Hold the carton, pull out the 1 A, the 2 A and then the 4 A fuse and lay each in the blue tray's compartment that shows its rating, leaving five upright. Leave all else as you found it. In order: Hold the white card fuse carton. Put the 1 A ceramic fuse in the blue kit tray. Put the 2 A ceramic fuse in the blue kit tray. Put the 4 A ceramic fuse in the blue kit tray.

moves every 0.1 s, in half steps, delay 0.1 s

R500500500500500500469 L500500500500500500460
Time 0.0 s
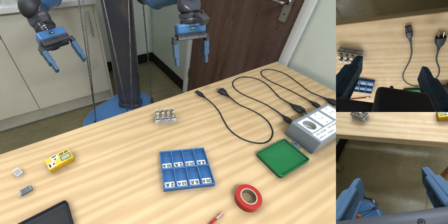C542 R415592411556568452434501425094e372548518 L522588410511595471598494521094e476549494

R511496495499494502500 L498496496499514497460
R526492486497486505500 L495492487501536491460
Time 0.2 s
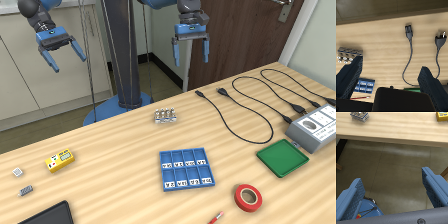C542 R416592411556568453436501424094e372548517 L522588410511595471598494517094e476549494

R538488480493478507500 L493488481502554487500
R544488477493476507500 L491486477500562486460
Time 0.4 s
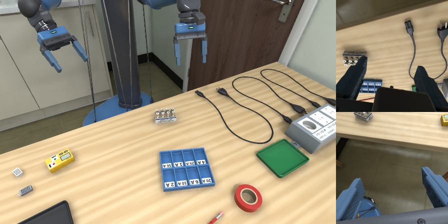C542 R420590408558569456442497419080e372549513 L521586408510595470599489497066e477549493

R548486475494474506500 L490486476498568484460
R552484472494472506500 L488484475500572483462
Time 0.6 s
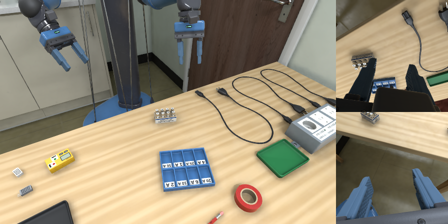C542 R424590406560569459448494415063e372549510 L520585406508594468596484478044e477549493

R555482472495472504500 L489482473499576480500
R556482470495472504500 L488482471497582476500
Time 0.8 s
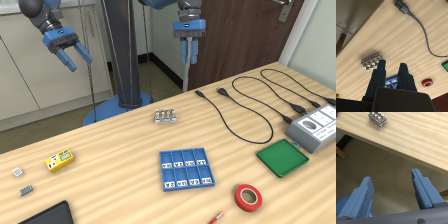C542 R429588403562569464457491410063e373549504 L519583403505594465585478453015e478549491

R560482468496472502500 L486484471495584475500
R563480468494472501500 L487482469493586474500
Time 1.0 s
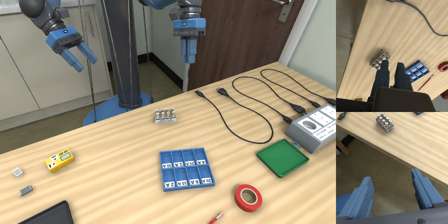C542 R438585399566569471470489405063e377549493 L517581399502593462557468425013e480549489

R563480468496472499500 L487480469493588471500
R563480468498472499500 L487480469490590469500
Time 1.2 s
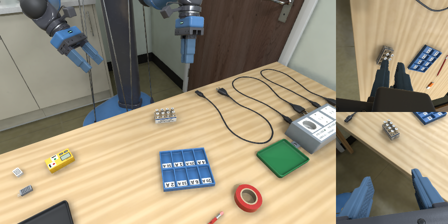C542 R443584396568569475478487403063e378549489 L516579396500592460534463414013e480549488

R564478466498474499500 L487480469488588468500
R564478466498474499500 L487480469489588466500
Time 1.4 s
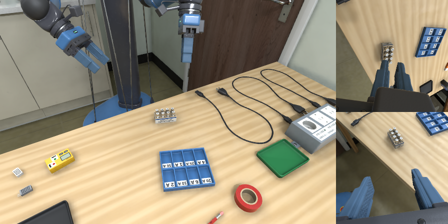C542 R450582392570569482488487402063e381547480 L515577393497590457499457410013e481549486

R563480468499476497500 L487480469487586465500
R562480469501478496500 L487480469485586466500
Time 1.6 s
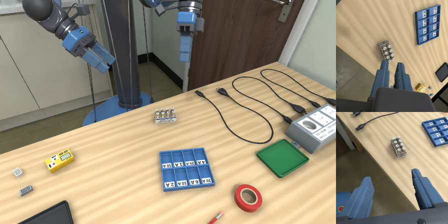C542 R459579388573568490500486401063e387543468 L513575389493588454456456422013e483549483

R560480468502480494500 L487480469483584464500
R558480467503482495500 L487480469483580464500
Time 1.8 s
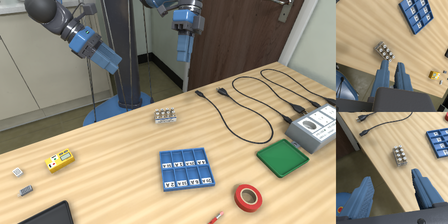C542 R464577385574567495506487401063e389541464 L512573386490587452435458437013e483549482

R556480470503484495500 L487482472483574464500
R554480474505486496500 L488484475483570464500
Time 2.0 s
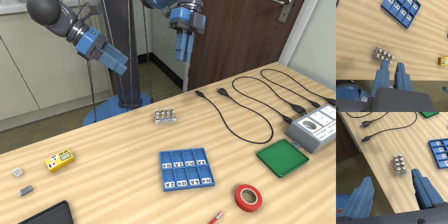C542 R472575381576565503513488402063e395533453 L510571382487585449411468469013e485549479

R549482473508490496500 L490482476482568466500
R547484474509492497500 L491484477482562469500
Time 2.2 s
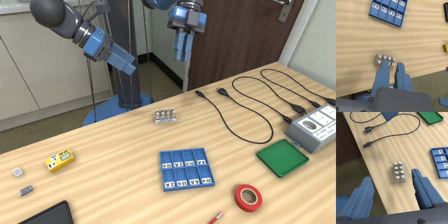C542 R478573378577564508518491402063e399527445 L509569379484583447402479495013e486549477

R543486476511496498500 L490486479484556470500
R539486478513500499500 L492486480485550473500
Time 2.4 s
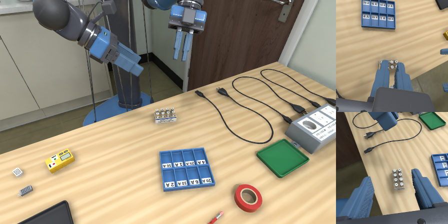C542 R483571375577562512520495402063e404519439 L508567377482582446402490517013e486549476

R526490486512502501500 L495490487489534481500
L496496495496514492500
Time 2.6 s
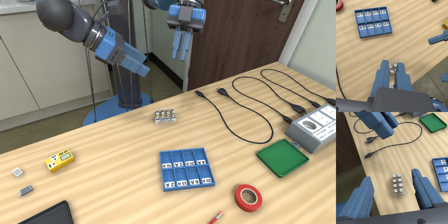C542 R486570373577562515519500402063e407511434 L507566375481581445405499531013e487549475

R500500500
hold
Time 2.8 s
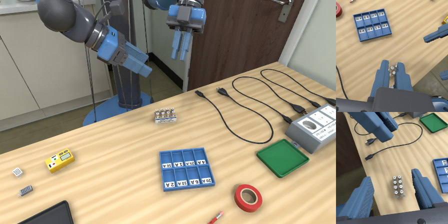C542 R486570373577562515519500402063e407511433 L507566375481581445406500533013e487549474

hold
hold
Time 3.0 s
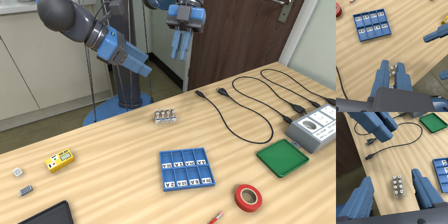C542 R486570373577562515519500402063e407511433 L507566375481581445405500533013e487549474

R500502500
R500508500e500508500 L502508501e499508502
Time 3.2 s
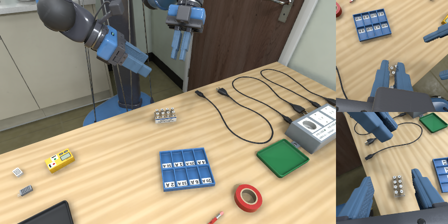C542 R486570373577562515519500402063e407511433 L507566375481581445405500533013e487549474

R500520500e500522500 L502520501e500522500
R499534502e500536500 L499534502e500536500
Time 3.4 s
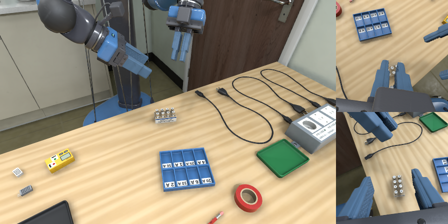C542 R486573373577562515519500402063e407513433 L507568375481581445405500532013e487551475

R500544500e501536498 L500544500e499542502
R500552500e504528491 L500552500e497542505
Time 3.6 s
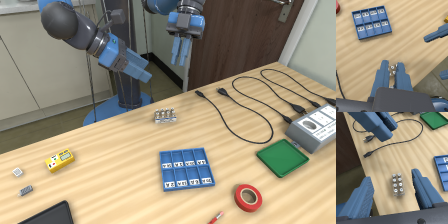C542 R486578373577562515519500402063e407517433 L507573375481581445405500532013e487555475

R500548500e503528492 L500548500e498540503
R500538500e500538500 L500538500e500540500
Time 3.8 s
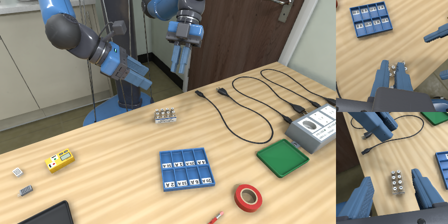C542 R486583373577562515519500402063e408520432 L507579375481581445405500532013e486559475

R500536500e499542502 L500534500e500540500
R500538500e500542500 L499536502e500540500
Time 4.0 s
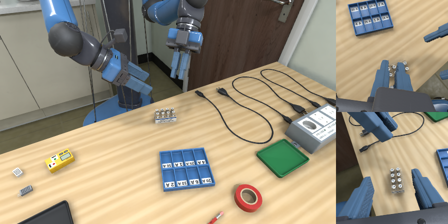C542 R486587373577562515519500402063e408524432 L507583375481581445405500532013e486564475

R500540500e501540498 L500540500e499542502
R500540500e500542500 L500540500e500542500
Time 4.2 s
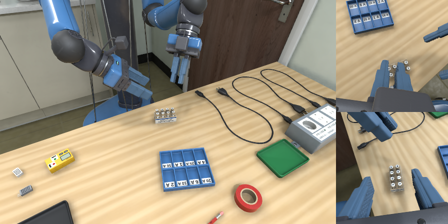C542 R486592373577562515519500402063e408529432 L507588375481581445405500532013e486568475

R500540500e499544502 L500540500e500542500
R500540500e500542500 L500540500e500542500
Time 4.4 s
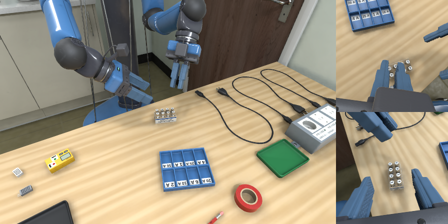C542 R486595373577562515519500402063e408531432 L507591375481581445405500532013e486571475

R500540500e500540500 L500540500e500542500
R500536500e499546502 L500536500e500540500
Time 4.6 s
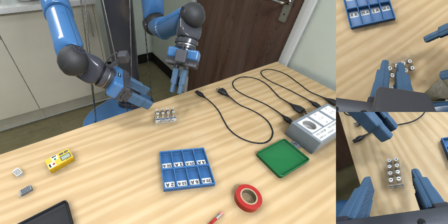C542 R486600373577562515519500402063e408536432 L507596375481581445405500532013e486575475

R499526502e496552507 L500526500e502538497
R499512502e497532505 Le501522498
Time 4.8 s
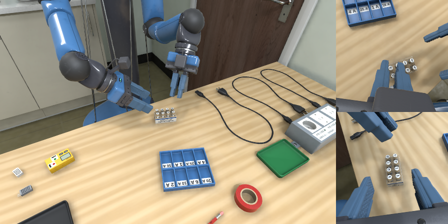C542 R486604373577562515519500402063e407544433 L507600375481581445405500532013e487582475

Re499508502 L499502502
hold
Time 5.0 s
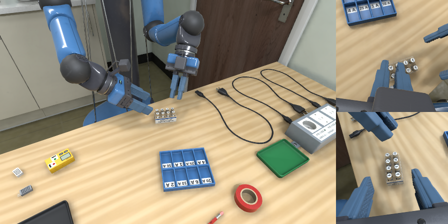C542 R486604373577562515519500402063e407545433 L507600375481581445405500532013e487583474

hold
hold
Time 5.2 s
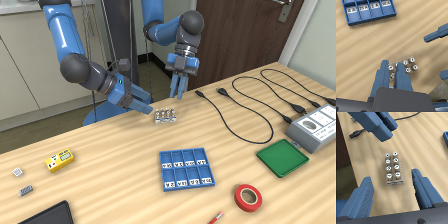C542 R486604373577562515519500402063e407545433 L507600375481581445405500532013e487582475

L500500500
Re500506500
R500498500e498516503 L500498500e502510497
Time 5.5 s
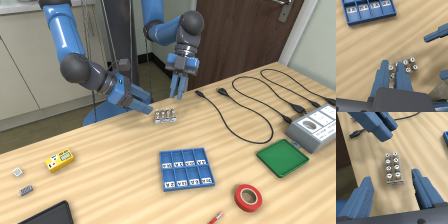C542 R486604373577562515519500402063e407545433 L507600375481581445405500532013e487582475

Re497526505 Le503516495
Re496534507 Le504520491
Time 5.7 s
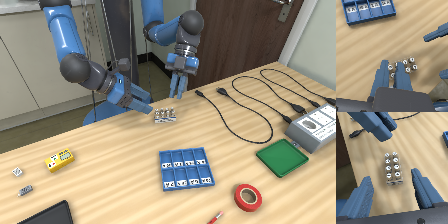C542 R486604373577562515519500402063e407546434 L507600375481581445405500532013e487583474

Re496540507 Le505526489
Re496544507 Le507530486
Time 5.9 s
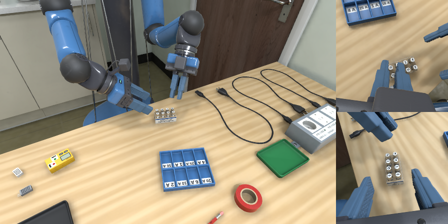C542 R486604373577562515519500402063e406550435 L507600375481581445405500532013e487586473

Re496546507 L500498500e508534484
Re497546505 Le509536482
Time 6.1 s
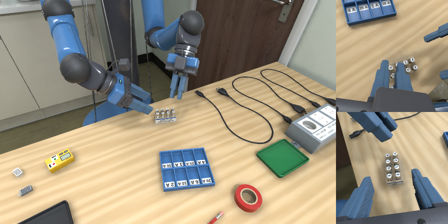C542 R486604373577562515519500402063e406555435 L507600375481581445405500532013e488589472

Re498544503 Le509536480
Re499542502 Le509536480
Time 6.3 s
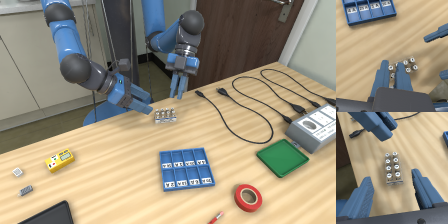C542 R486604373577562515519500402063e406562436 L507600375481581444405500532013e489595469

Re500542500 L500500500e509536480
Re500540500 Le510534478
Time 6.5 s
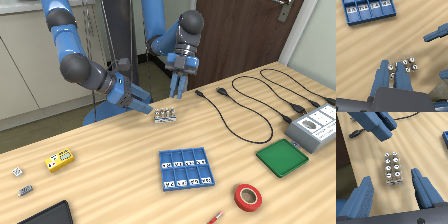C542 R486604373577562515519500402063e406565436 L507600375481581444405500532013e490597468

Re501534498 Le509530480
Re501528498 Le508524484
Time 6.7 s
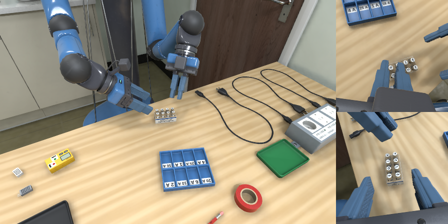C542 R486604373577562515519500402063e405569437 L507600375481581444405500532013e491600465

Re501522498 Le506520487
R500500500e501516498 L500502500e504516491
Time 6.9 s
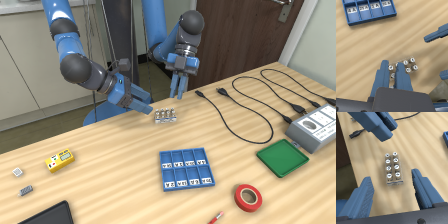C542 R486604373577562515519500402063e406572436 L507600375481581444405500532013e492603463

R500502500e501510498 Le503510495
hold
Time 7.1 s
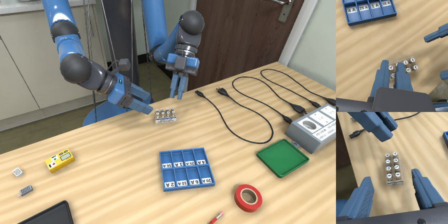C542 R486604373577562515519500402063e406575436 L507600375481581445405500532013e493605462

hold
hold
hold
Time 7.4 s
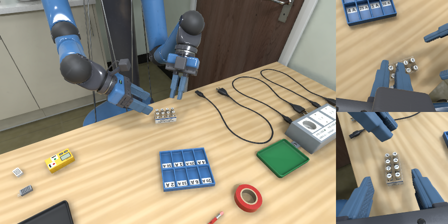C542 R486604373577562515519500402063e406575436 L507600375481581445405500532013e493605462

R508526503502500487500
R515552503505502475500
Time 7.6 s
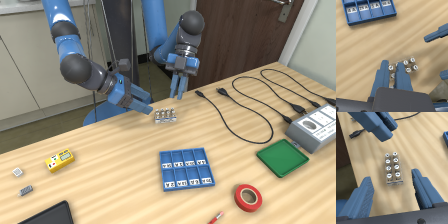C542 R487606373579559515519500402063e405575436 L507600375481581445405500532013e493605462

R515562503506502473500
R516554501504502476500
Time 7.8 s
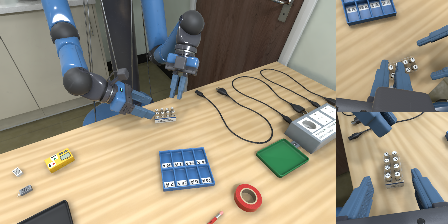C542 R489613374585550516518500402063e405576436 L507600375481581445405500532013e493605462

R521542505501502484500
R523530506500502493500
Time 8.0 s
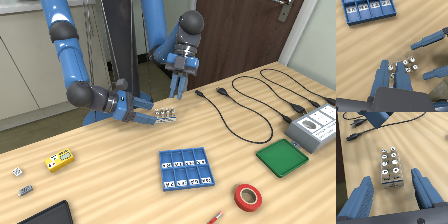C542 R490617374588545516518500402063e405575436 L507600375481581445405500532013e493605462

R515516503
hold
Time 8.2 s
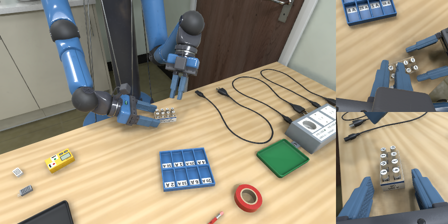C542 R493620375589543516517500402063e406573435 L507600375481581445405500532013e493605462

hold
R499500502
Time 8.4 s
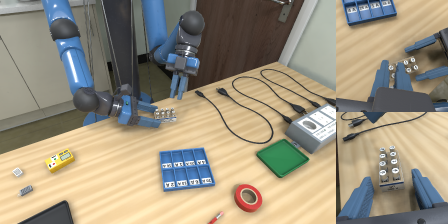C542 R493620374589543515517500401063e407572434 L507600375481581445405500532013e493605462

hold
hold
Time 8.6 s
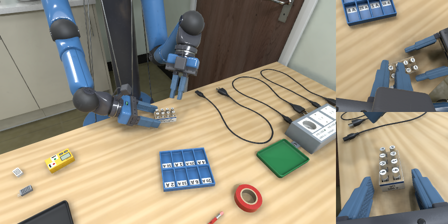C542 R493620374589543515517500401063e407572434 L507600375481581445405500532013e493605462

R502500501500500500469 L492502497497506501500
L484504494494512501500
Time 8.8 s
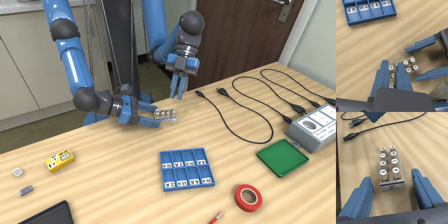C542 R493620374589543515517500401063e407572434 L507600375480581445406500533013e493605462

L482506495493516503500
L482508495493516503500
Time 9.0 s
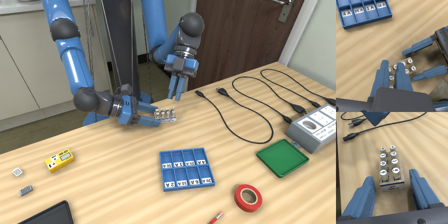C542 R493620375589543515517500401049e407572434 L505601374477579444408500538013e492605462

L480512494493514503500
L480514494495514504500
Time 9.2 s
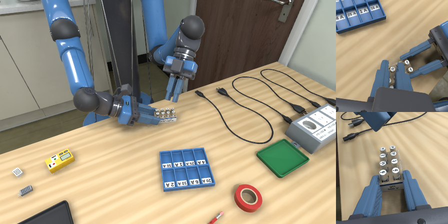C542 R493620375589543515517500401036e407572434 L503602374473578443410500544013e492606463

L478516493495516504500
L478518493493516503500
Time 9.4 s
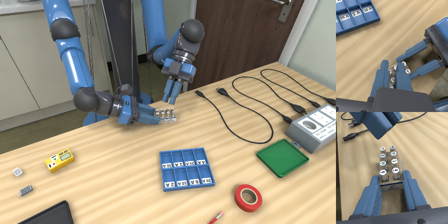C542 R493620375589543515517500401035e407572434 L501604373468576444413500548013e492606464

L477522492493514503500
L478524493495512504500
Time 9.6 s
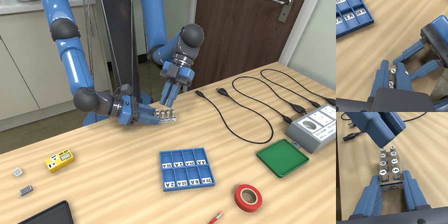C542 R493620375589543515517500401035e407572434 L498606372464575444416500554013e491606465

L486514496497508501500
L496504499
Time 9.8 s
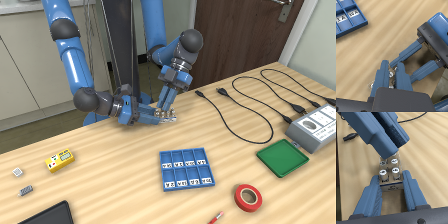C542 R493620375589543515517500401035e407572434 L496609371461573444418500557013e490607466

hold
hold
hold
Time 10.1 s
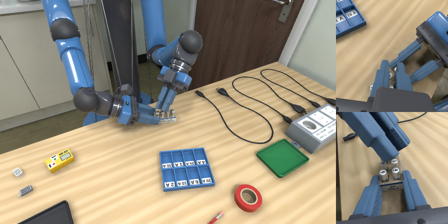C542 R493620375589543515517500401035e407572434 L496609371461573444418501558013e490607466

hold
L499508502
L499518502499502502500
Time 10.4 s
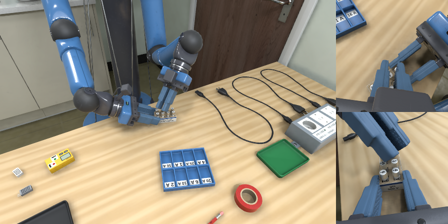C542 R493620375589543515517500401035e407572434 L496609371461573444418501558013e490607467

L501520503
L502516501
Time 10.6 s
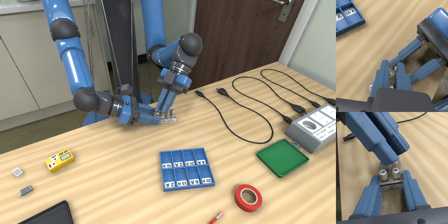C542 R493620375589543515517500401035e407572434 L496612371460573444419500558013e490607468

L500510500
hold
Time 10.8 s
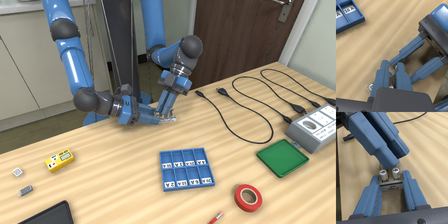C542 R493620375589543515517500401035e407572434 L496613371460573444419500558013e490607468

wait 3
L500498500500500500493
hold
hold
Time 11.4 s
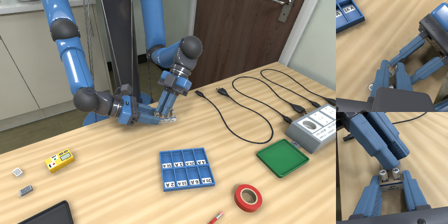C542 R493620375589543515517500401035e407572434 L496613371460573444419500558013e490607468

hold
hold
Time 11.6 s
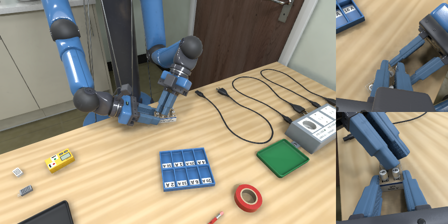C542 R493620375589543515517500401035e407572434 L496613371460573444419500558009e490607468

hold
hold
L499492502
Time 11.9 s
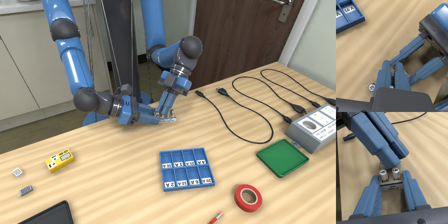C542 R493620375589543515517500401035e407572434 L496613371460573444419500558009e490607468

L499482502
L500472500
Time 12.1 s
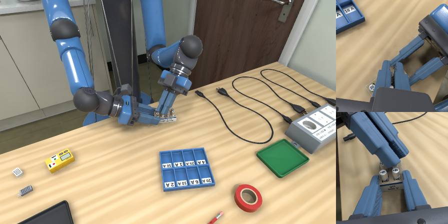C542 R493620375589543516517500402035e407572434 L496611371460573444419500558009e490607468

L500466500
L500458500
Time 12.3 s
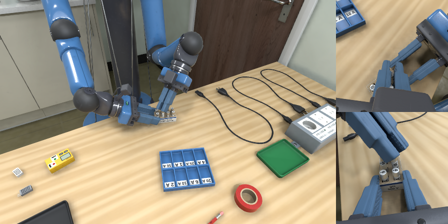C542 R493620375589543515517500401035e407572434 L496609371460573444419500558009e490607467

L499456502
L499472502
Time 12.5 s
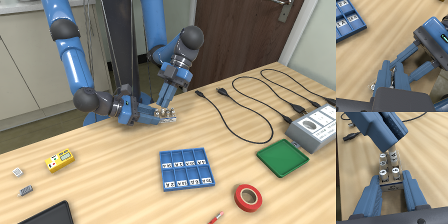C542 R493620375589543515517500401035e407572434 L496604371460573444419500558009e491606465

L500490500
hold
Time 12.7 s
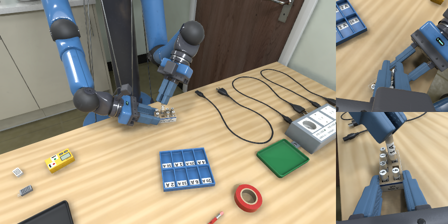C542 R493620375589543515517500401035e407572434 L496601371460573444419500558009e492606463

hold
L508498470508484498500
L520496439518468495500
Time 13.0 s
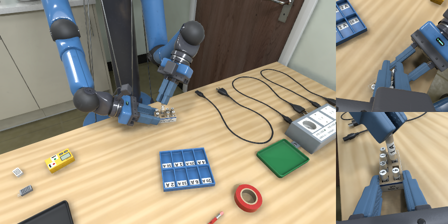C542 R493620375589543515517500401035e407572434 L496602371460573444419500558009e492606463

L524498422522462493500
L526504419523460494500
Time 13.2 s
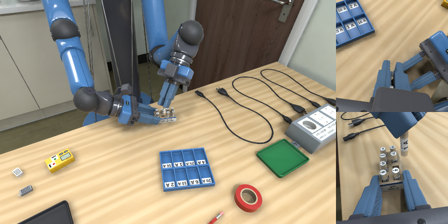C542 R493620375589543515517500401035e407572434 L498601365468577445413498548009e493604457

L526508414523456494500
L529510411524452492500
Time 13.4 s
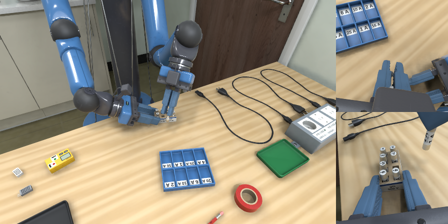C542 R493620375589543515517500401035e407572434 L501602356477582448406496535009e494600448

L530514409524452492500
L528518412524454492500
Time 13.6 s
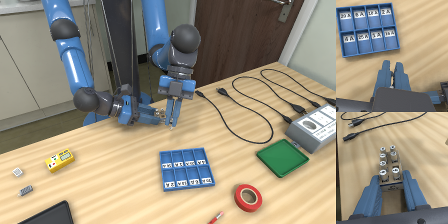C542 R493620375589543515517500401035e407572434 L504603346488588453402496517009e494595438

L521530432519464493500
L513540458512476496500
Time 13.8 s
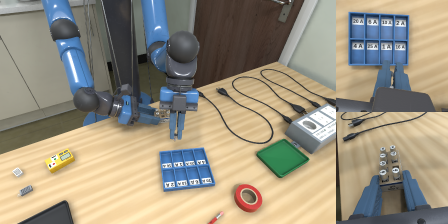C542 R493620375589543515517500401035e407572434 L507606334500593462400498496009e493585426

L506540484506488499500
L502530501501496498500
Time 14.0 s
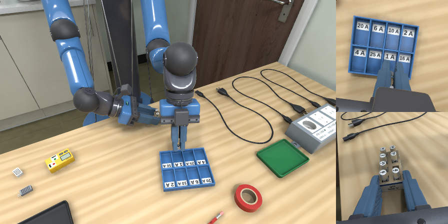C542 R493620374589543515517500401035e407572434 L508611330503594466401499489009e493584424

L501520498
L503512485
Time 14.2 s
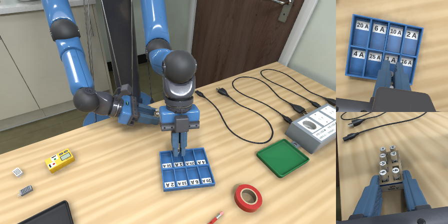C542 R493620374589543515517500401035e407572434 L509613331504594467401500488009e493584425

L502512479
L502516482
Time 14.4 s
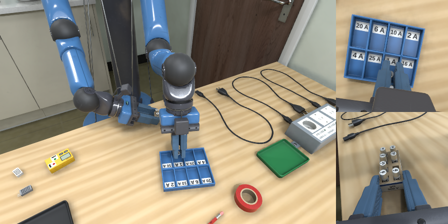C542 R493620375589543515517500401035e407572434 L509615329504594466401500488009e493583423

L501518484
L501518488
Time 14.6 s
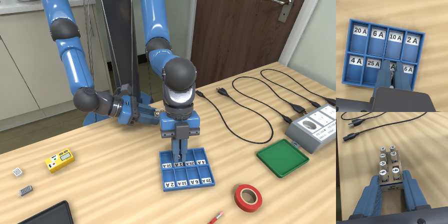C542 R493620375589543515517500401035e407572434 L509616327504594466401500488009e493582422

L502510494
L501504498
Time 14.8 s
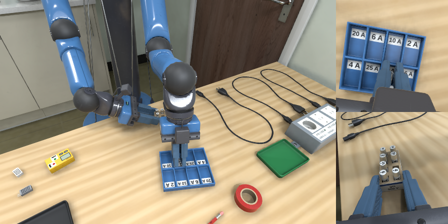C542 R493620375589543515517500401035e407572434 L509618326504594466401500488009e493582422

hold
hold
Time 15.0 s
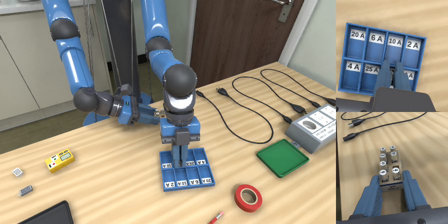C542 R493620375589543515517500401035e407572434 L509618325504594467401500488009e493581422

L500500500500500500505
hold
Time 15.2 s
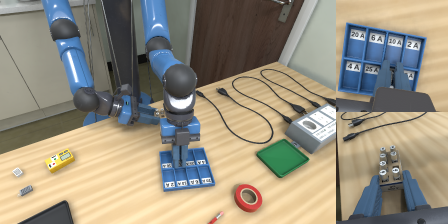C542 R493620375589543515517500401035e407572434 L509618325504594467401500488009e493581422

hold
hold
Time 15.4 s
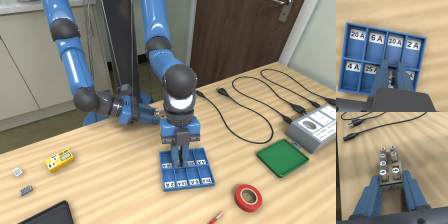C542 R493620375589543515517500401035e407572434 L509618325504594467401500488014e493581422

L499492502
L499466509497502501500
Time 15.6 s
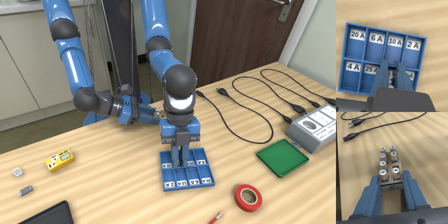C542 R493620375589543515517500401035e407572434 L509618326504594467401500488014e493581422

L497440519494508501500
L492448548488522504500
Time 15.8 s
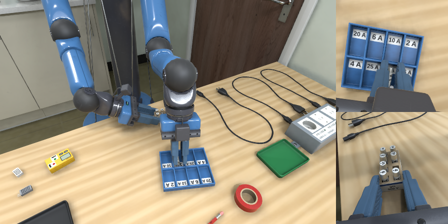C542 R493620374589543515517500401035e407572434 L509613327503594465401500490014e493582422

L485470576482534505500
L483482590479538505500
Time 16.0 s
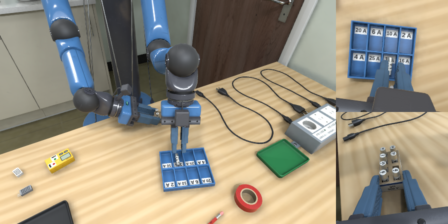C542 R493620374589543515517500401035e407572434 L508609333498592460400498500014e493585426

L484484593479540505500
L482486594478542507500
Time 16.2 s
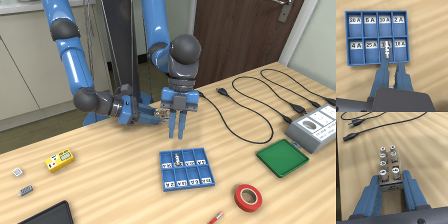C542 R493620375589543515517500401035e407572434 L506606345488587452402497518014e494596440

L481490593478540507500
L482498591479538505500
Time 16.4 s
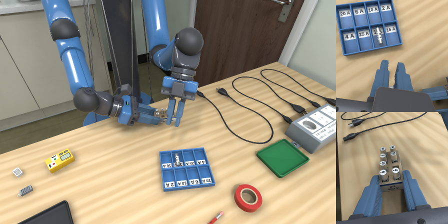C542 R493620375589543515517500401035e407572434 L504605353481583448405497530014e494598445

L482506591482538505500
L482516587482534505500
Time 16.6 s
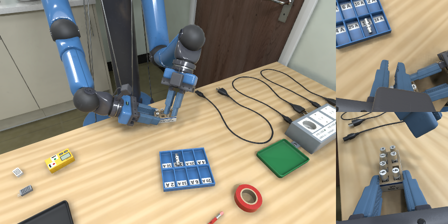C542 R493620375589543515517500401035e407572434 L502605363472579445410498543014e494603454

L485522576485530504500
L489516548491518503500
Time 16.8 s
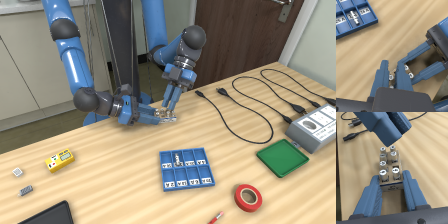C542 R493620375589543515517500401035e407572434 L500608374463574444417500556014e491607467

L496506517
hold
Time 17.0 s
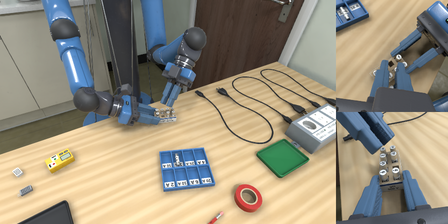C542 R493620375589543515517500401035e407572434 L499608377461573444418501558014e490607469

hold
L502510501
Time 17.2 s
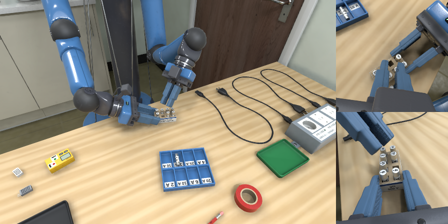C542 R493620375589543515517500401035e407572434 L500608376461573444418500558014e490607469

L501520503
L501522503
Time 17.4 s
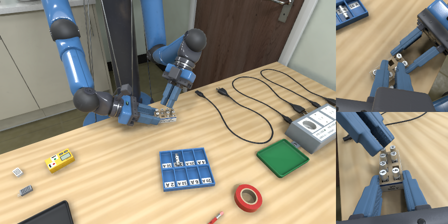C542 R493620375589543515517500401035e407572434 L500610376461573444418500558014e490607470

L500516500
L500508500
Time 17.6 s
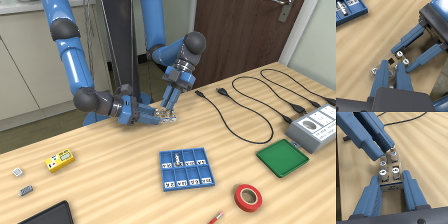C542 R493620375589543515517500401035e407572434 L500613377461573444418500558014e489608471

hold
hold
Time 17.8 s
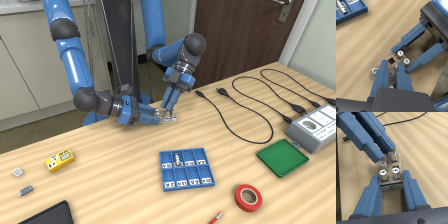C542 R493620375589543515517500401035e407572434 L500613377461573444418500558014e489608471

hold
L500500500500502500493
hold
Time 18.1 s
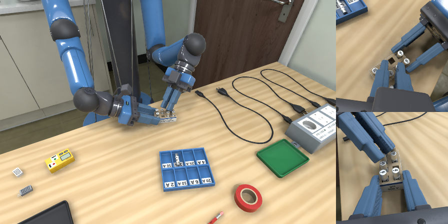C542 R493620375589543515517500401035e407572434 L500613377461573444419500558014e489608471

hold
hold
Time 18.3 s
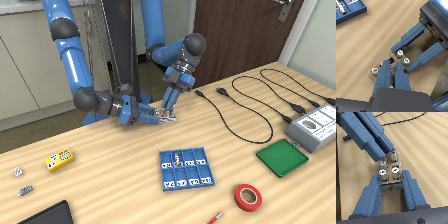C542 R493620375589543515517500401035e407572434 L500613377460573445419500559009e489608471

L500494500
L500486500500498500497
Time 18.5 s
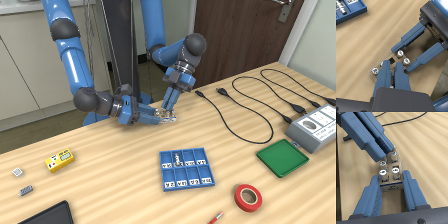C542 R493620375589543515517500401035e407572434 L500613377460573445419500559009e489608471

L500476500
L500468500500500500500
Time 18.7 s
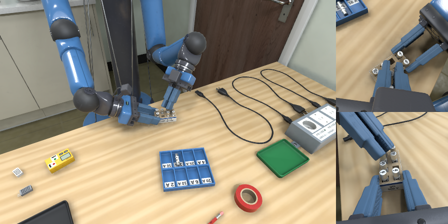C542 R493620375589543515517500401035e407572434 L500610377461573444418500558009e490607470

L500462500
L500456500
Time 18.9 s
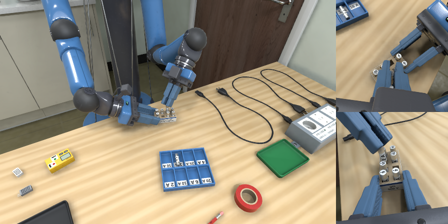C542 R493620375589543515517500401035e407572434 L500607377461573444419500558009e490607469

L499464502
L500482500
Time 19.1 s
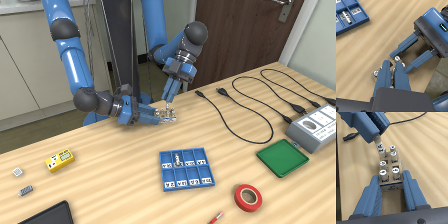C542 R493620375589543515517500401035e407572434 L500602377461573444419500558009e492606466

L500496500
hold
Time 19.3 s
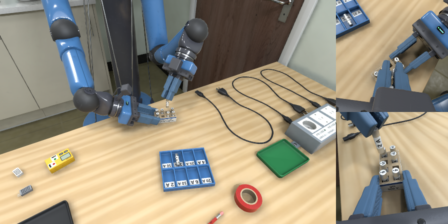C542 R493620375589543515517500401035e407572434 L500602376461573444419500558009e492606466

hold
L502498458508486498500
L504496416517472497500
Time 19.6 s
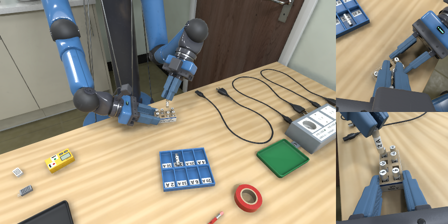C542 R493620375589543515517500401035e407572434 L500602377461573444419500558009e492606466

L503496399518466495500
L503502399518464495500
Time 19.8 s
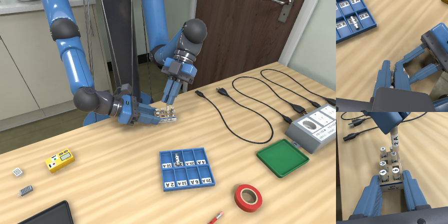C542 R493620375589543515517500401035e407572434 L500601365469578446412497547009e494602454

L504504397518464495500
L504506397521464495500
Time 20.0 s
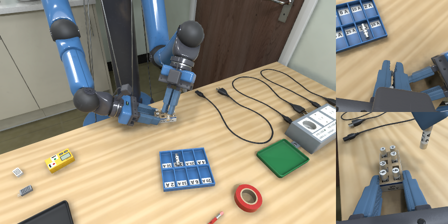C542 R493620374589543515517500401035e407572434 L501602354477582448406496534009e494598444

L505510395521464495500
L504510397519462493500
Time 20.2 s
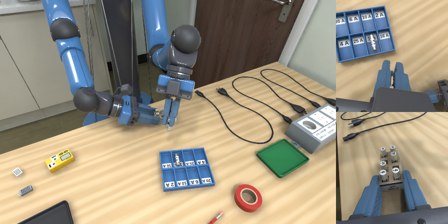C542 R493620375589543515517500401035e407572434 L501603345484586451403495524009e494595439

L503510399517462492500
L503512403516466494500
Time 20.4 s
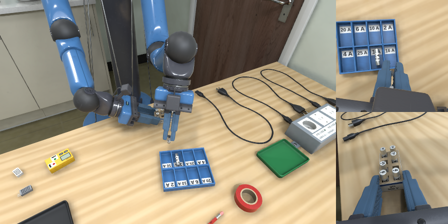C542 R493620375589543515517500401035e407572434 L502604334492589456401496510009e492588429

L502524422515472496500
L501538448509480497500
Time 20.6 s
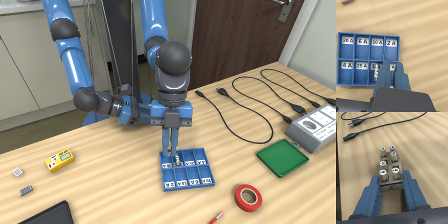C542 R493620375589543515517500401035e407572434 L502606320500593463400498495009e491575416

L501538477504490498500
L501530498
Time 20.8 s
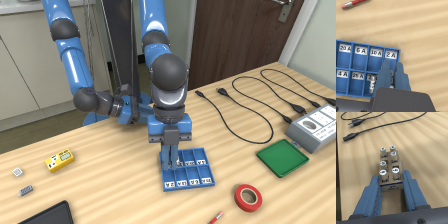C542 R493620374589543515517500401035e407572434 L502610317503594466401499489009e490573414

L502520497
L503514485
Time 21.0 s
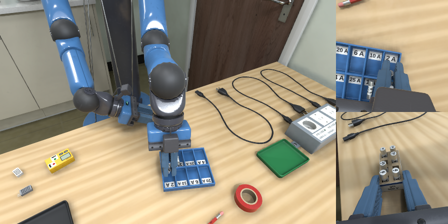C542 R493620374589543515517500401035e407572434 L502613316504594467401500488009e490573414

L503512481
L502516482
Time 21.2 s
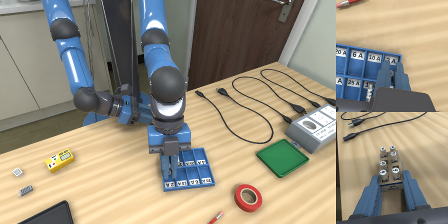C542 R493620375589543515517500401035e407572434 L502615314504594466401500488009e490570412

L501518484
L502518487500498500504
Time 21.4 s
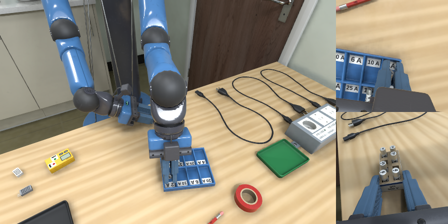C542 R493620375589543515517500401035e407572434 L502616312504594466401500488009e490568410

L500512493
hold
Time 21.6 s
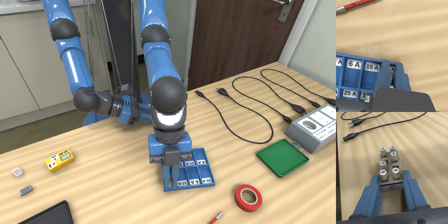C542 R493620375589543515517500401035e407572434 L503618311504594467401500487009e490567410

hold
hold
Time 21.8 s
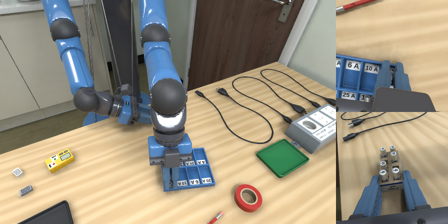C542 R493620375589543515517500401035e407572434 L503618311504594467401500487009e490567410

hold
hold
L500500500500500500510
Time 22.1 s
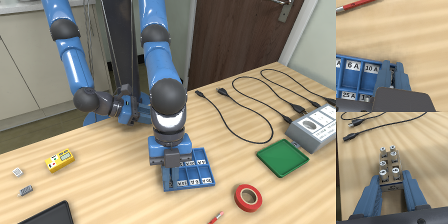C542 R493620375589543515517500401035e407572434 L503618311504594466401500487009e490567410

L500500500500500500504
L501484503497502501500
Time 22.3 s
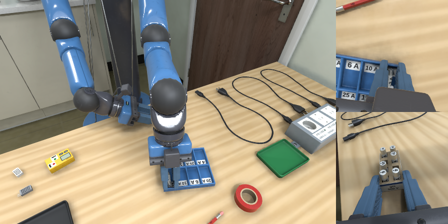C542 R493620375589543515517500401035e407572434 L503619311504594467401500487019e490567410

L498454511497504501500
L497442527497508501500
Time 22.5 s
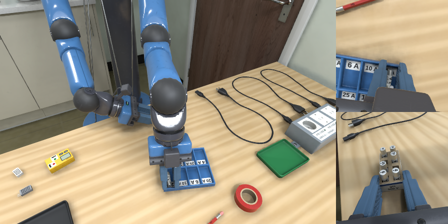C542 R493620374589543515517500401035e407572434 L503616311504594466401500488014e491569411

L490458551492518502500
L487480573489526502500
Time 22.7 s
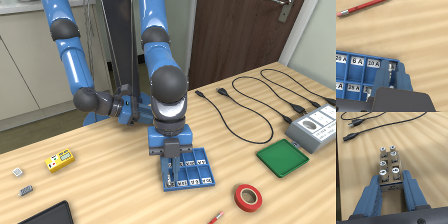C542 R493620374589543515517500401035e407572434 L502611313503593465400499491013e491570412

L486486585489528502500
L484486588488530504500
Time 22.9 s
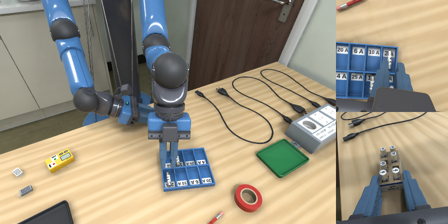C542 R493620374589543515517500401035e407572434 L500608323497591459400498503013e491584424

L482488591488532504500
L482490591488532504500
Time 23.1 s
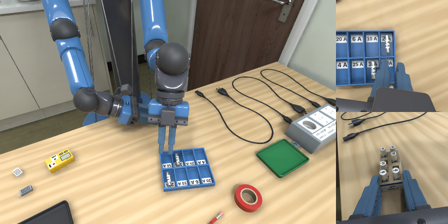C542 R493620375589543515517500401035e407572434 L498606333491589455401498514013e491591432

L484492593488530504500
L484496593488530504500
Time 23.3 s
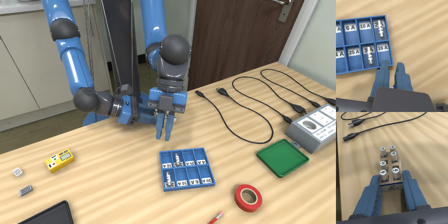C542 R493620375589543515517500401035e407572434 L497605340487587453403498523013e491594436

L483504590489530502500
L482512587489528502500
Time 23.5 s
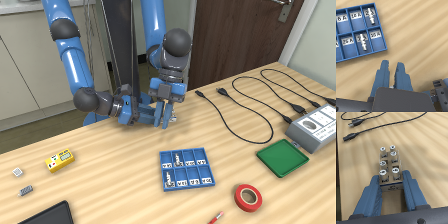C542 R493620375589543515517500401035e407572434 L495605353479584450407498536013e491601449

L484520585489526502500
L486522575491522503500
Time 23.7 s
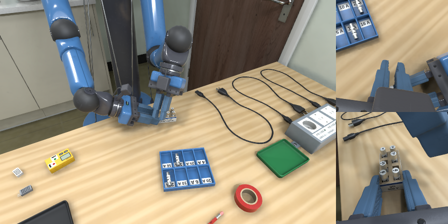C542 R493620375589543515517500401035e407572434 L493606360475582449410499544013e490603453

L493514543
L498504513499504502500
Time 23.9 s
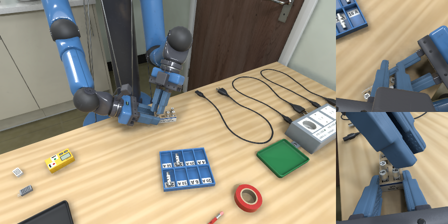C542 R493620375589543515517500401035e407572434 L492608369470580448414500551013e489606462

hold
hold
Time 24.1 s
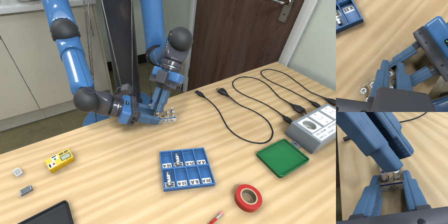C542 R493620375589543515517500401035e407572434 L492609370468580448415500552013e489606464

L499510502
L499520502
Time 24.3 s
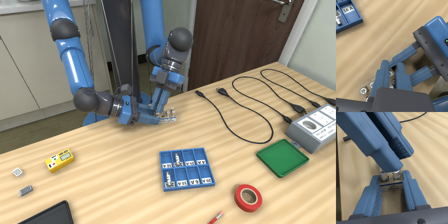C542 R493620375589543515517500401035e407572434 L492609370468580448415500552013e489606464

L498522499
L498516499
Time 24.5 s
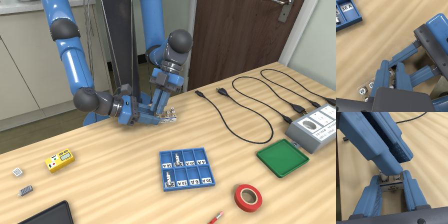C542 R493620375589543515517500401035e407572434 L492612370468580449415500552013e488607465

L500508500
hold
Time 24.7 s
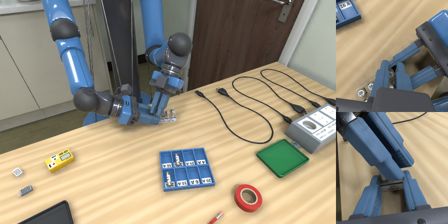C542 R493620375589543515517500401035e407572434 L491613370468580449415500552013e488607466

hold
L500500500501500498494
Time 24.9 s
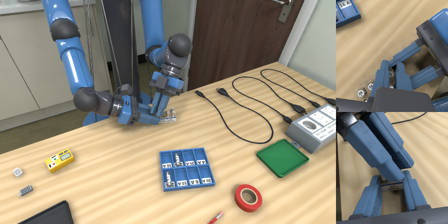C542 R493620375589543515517500401035e407572434 L491614370468580449415500552013e488607466

hold
hold
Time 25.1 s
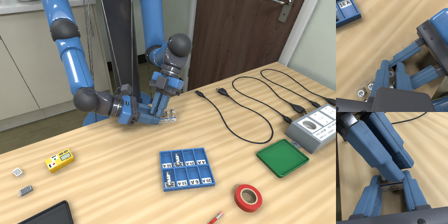C542 R493620375589543515517500401035e407572434 L492614370469580449415500552013e488607466

hold
hold
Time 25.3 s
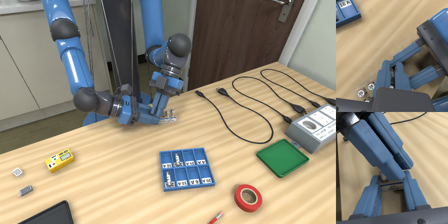C542 R493620375589543515517500401035e407572434 L492614370469580449415500552009e488607466

hold
L499496502500500500497
L499490502
L500482500
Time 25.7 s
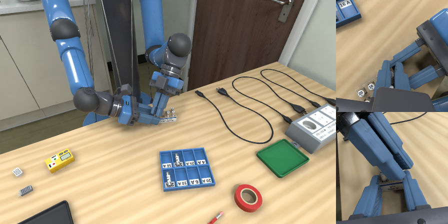C542 R493620375589543516517500402035e407572434 L491613370469580449415500552009e488607466

L500472500
L500464500
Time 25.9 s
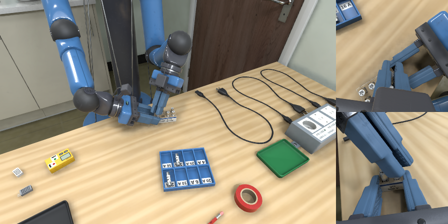C542 R493620375589543515517500401035e407572434 L491611370469580449415500552009e488607465

L499460502
L500458500
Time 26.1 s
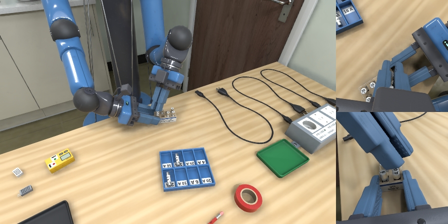C542 R493620374589543515517500401035e407572434 L491607370469580449415500552009e489606463

L500472500
hold
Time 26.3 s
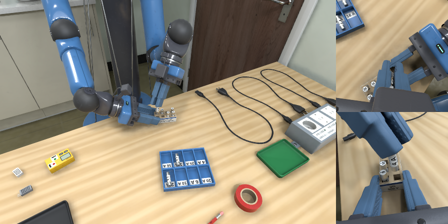C542 R493620375589543515517500401035e407572434 L491602370469580449415500552009e490605460

hold
hold
L528496468508484498500
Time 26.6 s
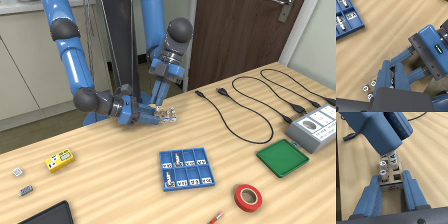C542 R493620375589543515517500401035e407572434 L491602370469580449415500552009e490605460

L557494437517468497500
L567500422521462497500
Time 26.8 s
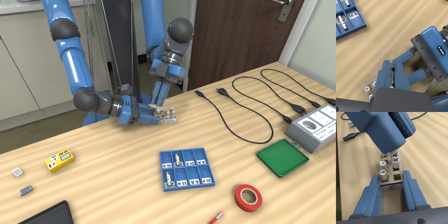C542 R493620375589543515517500401035e407572434 L494602368472581449412499548009e491604457

L570506422522460496500
L570508422522460493500
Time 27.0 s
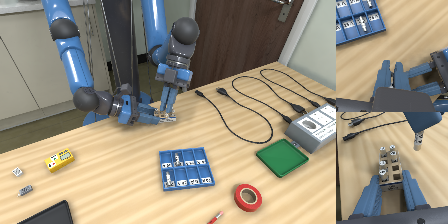C542 R493620375589543515517500401035e407572434 L501602359479586453406497535009e494600448

L570510422522460493500
L571514423521458495500
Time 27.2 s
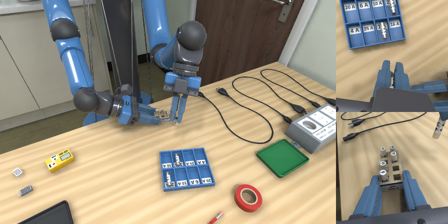C542 R493620375589543515517500401035e407572434 L511603348490591459402497517009e497591434

L569516426521460495500
L552530444516468494500
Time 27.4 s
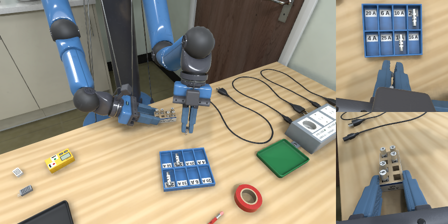C542 R493620375589543515517500401035e407572434 L516605342495593464400497505009e498588430

L535542463511478495500
L519540486
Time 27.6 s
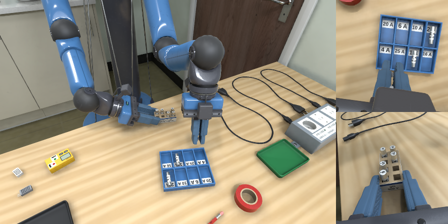C542 R493620374589543515517500401035e407572434 L523609334502596472400499491009e501580422

L507528500
L502520497
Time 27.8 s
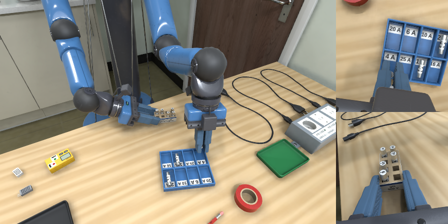C542 R493620374589543515517500401035e407572434 L525613333503596473401500488009e501580422

L500512486
L502512479
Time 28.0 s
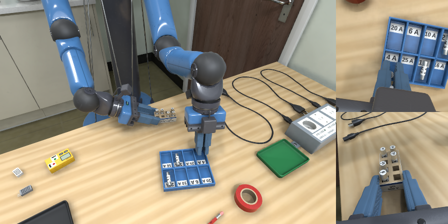C542 R493620375589543515517500401035e407572434 L525614333503596473401500488009e501580422

L501516481
L501520484500500500504
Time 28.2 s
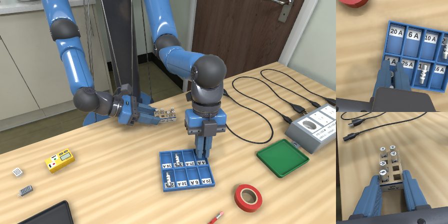C542 R493620375589543515517500401035e407572434 L525615330503596473401500488009e501578420

L502520487
L502516494
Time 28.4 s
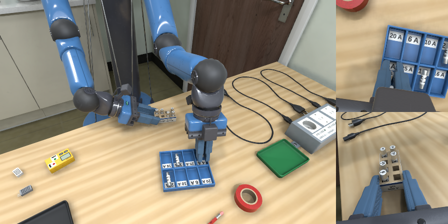C542 R493620375589543515517500401035e407572434 L525617329504596473401500488009e501577420

hold
L499504502
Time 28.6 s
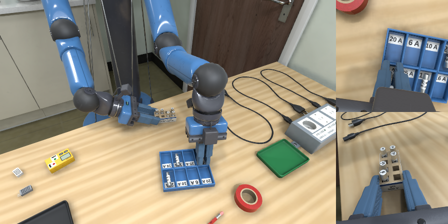C542 R493620375589543515517500401035e407572434 L526618328504596473401500488009e501577419

hold
hold
hold
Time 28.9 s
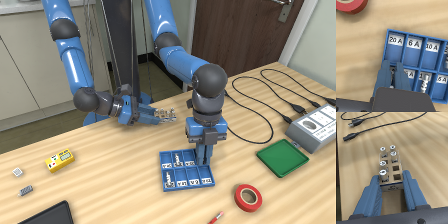C542 R493620375589543515517500401035e407572434 L525618328504596472401500488009e501577419

R500498500500500500528 L499502502500500500510
L499502502500500500507
hold
R500500500
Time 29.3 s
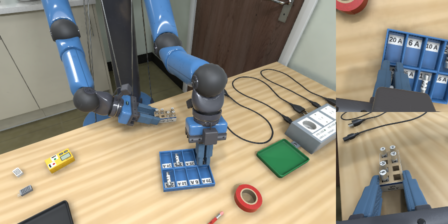C542 R493620375589543515517500401045e407572434 L525619328504596473401500488017e501577419

hold
hold
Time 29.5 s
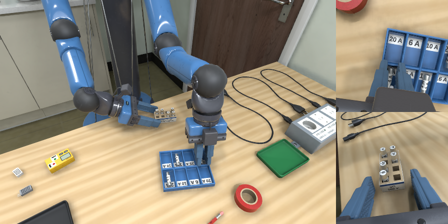C542 R493620374589543515517500401063e407572434 L525619328504596473401500488016e501577419

R493496500 L500490500
R482488498 L500476500
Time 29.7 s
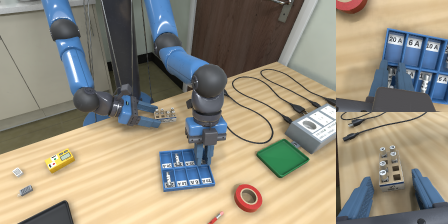C542 R493620374589543515517500401063e407572434 L525619328504596473401500488016e501577419

R476478496 L499464502
R473472497 L498458503497498498500
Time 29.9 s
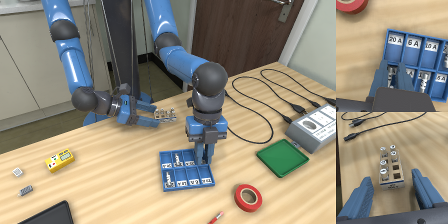C542 R491618374589543515517500401063e404575436 L525615328504596472401500488016e501576419

R473466497 L498458506492498497500
R475460498 L497458512489500495500
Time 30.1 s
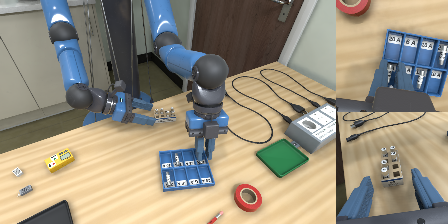C542 R488616374589543515517500401063e403576436 L525612328504596471401501488016e501576419

R476454496 L497456515487500491500
R476456496 L497458515485500490500
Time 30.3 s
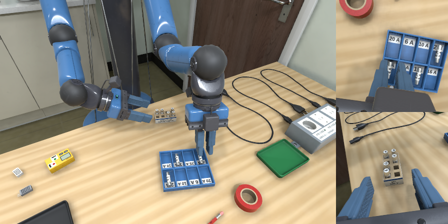C542 R485612373589543515517500401063e402578437 L525607329506594467401502487016e500579421

R481464497 L498468513487500494500
hold
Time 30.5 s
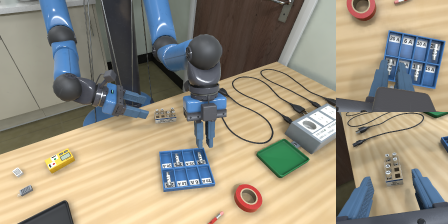C542 R483607373589543515517500401063e400579438 L525603331510592462401505487016e499582423

L502498501498498499500
L501500498
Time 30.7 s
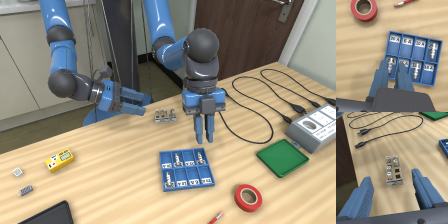C542 R482605373589543515517500401063e399579438 L525601332511591459401506487016e499583425

hold
hold
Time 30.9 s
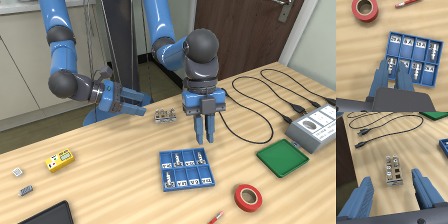C542 R482605372589543515517500401063e400579438 L525601332511591459401506486016e499583425

hold
hold
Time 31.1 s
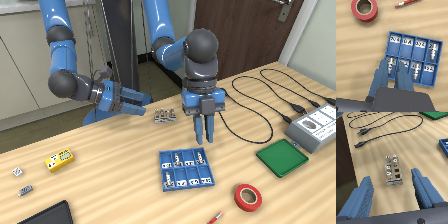C542 R482605372589543515517500401063e400579438 L525601332511591459401506486016e499583425

hold
hold
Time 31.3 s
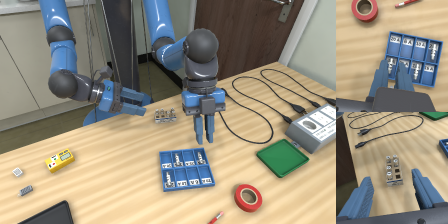C542 R482605373589543515517500401063e400579438 L525601332511591459401506486016e499583424

hold
hold
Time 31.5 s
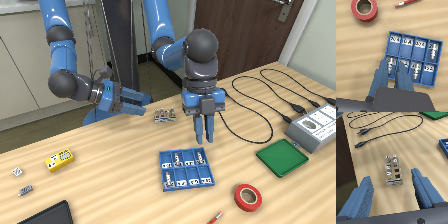C542 R482605372589543515517500401063e400579438 L525601332511591459401506486016e499583424

hold
hold
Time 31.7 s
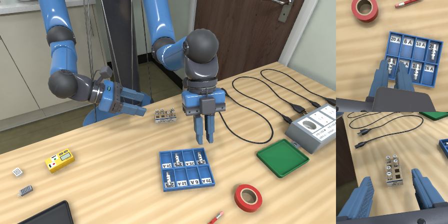C542 R482605373589543515517500401063e400579438 L525601332511591459401506486016e499583424

hold
hold
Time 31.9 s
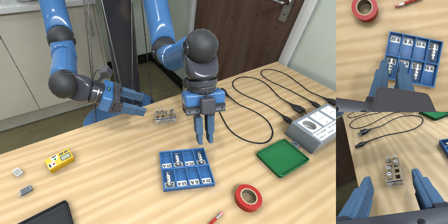C542 R482605373589543515517500401063e400579438 L525601332511591459401506486016e499583424

done
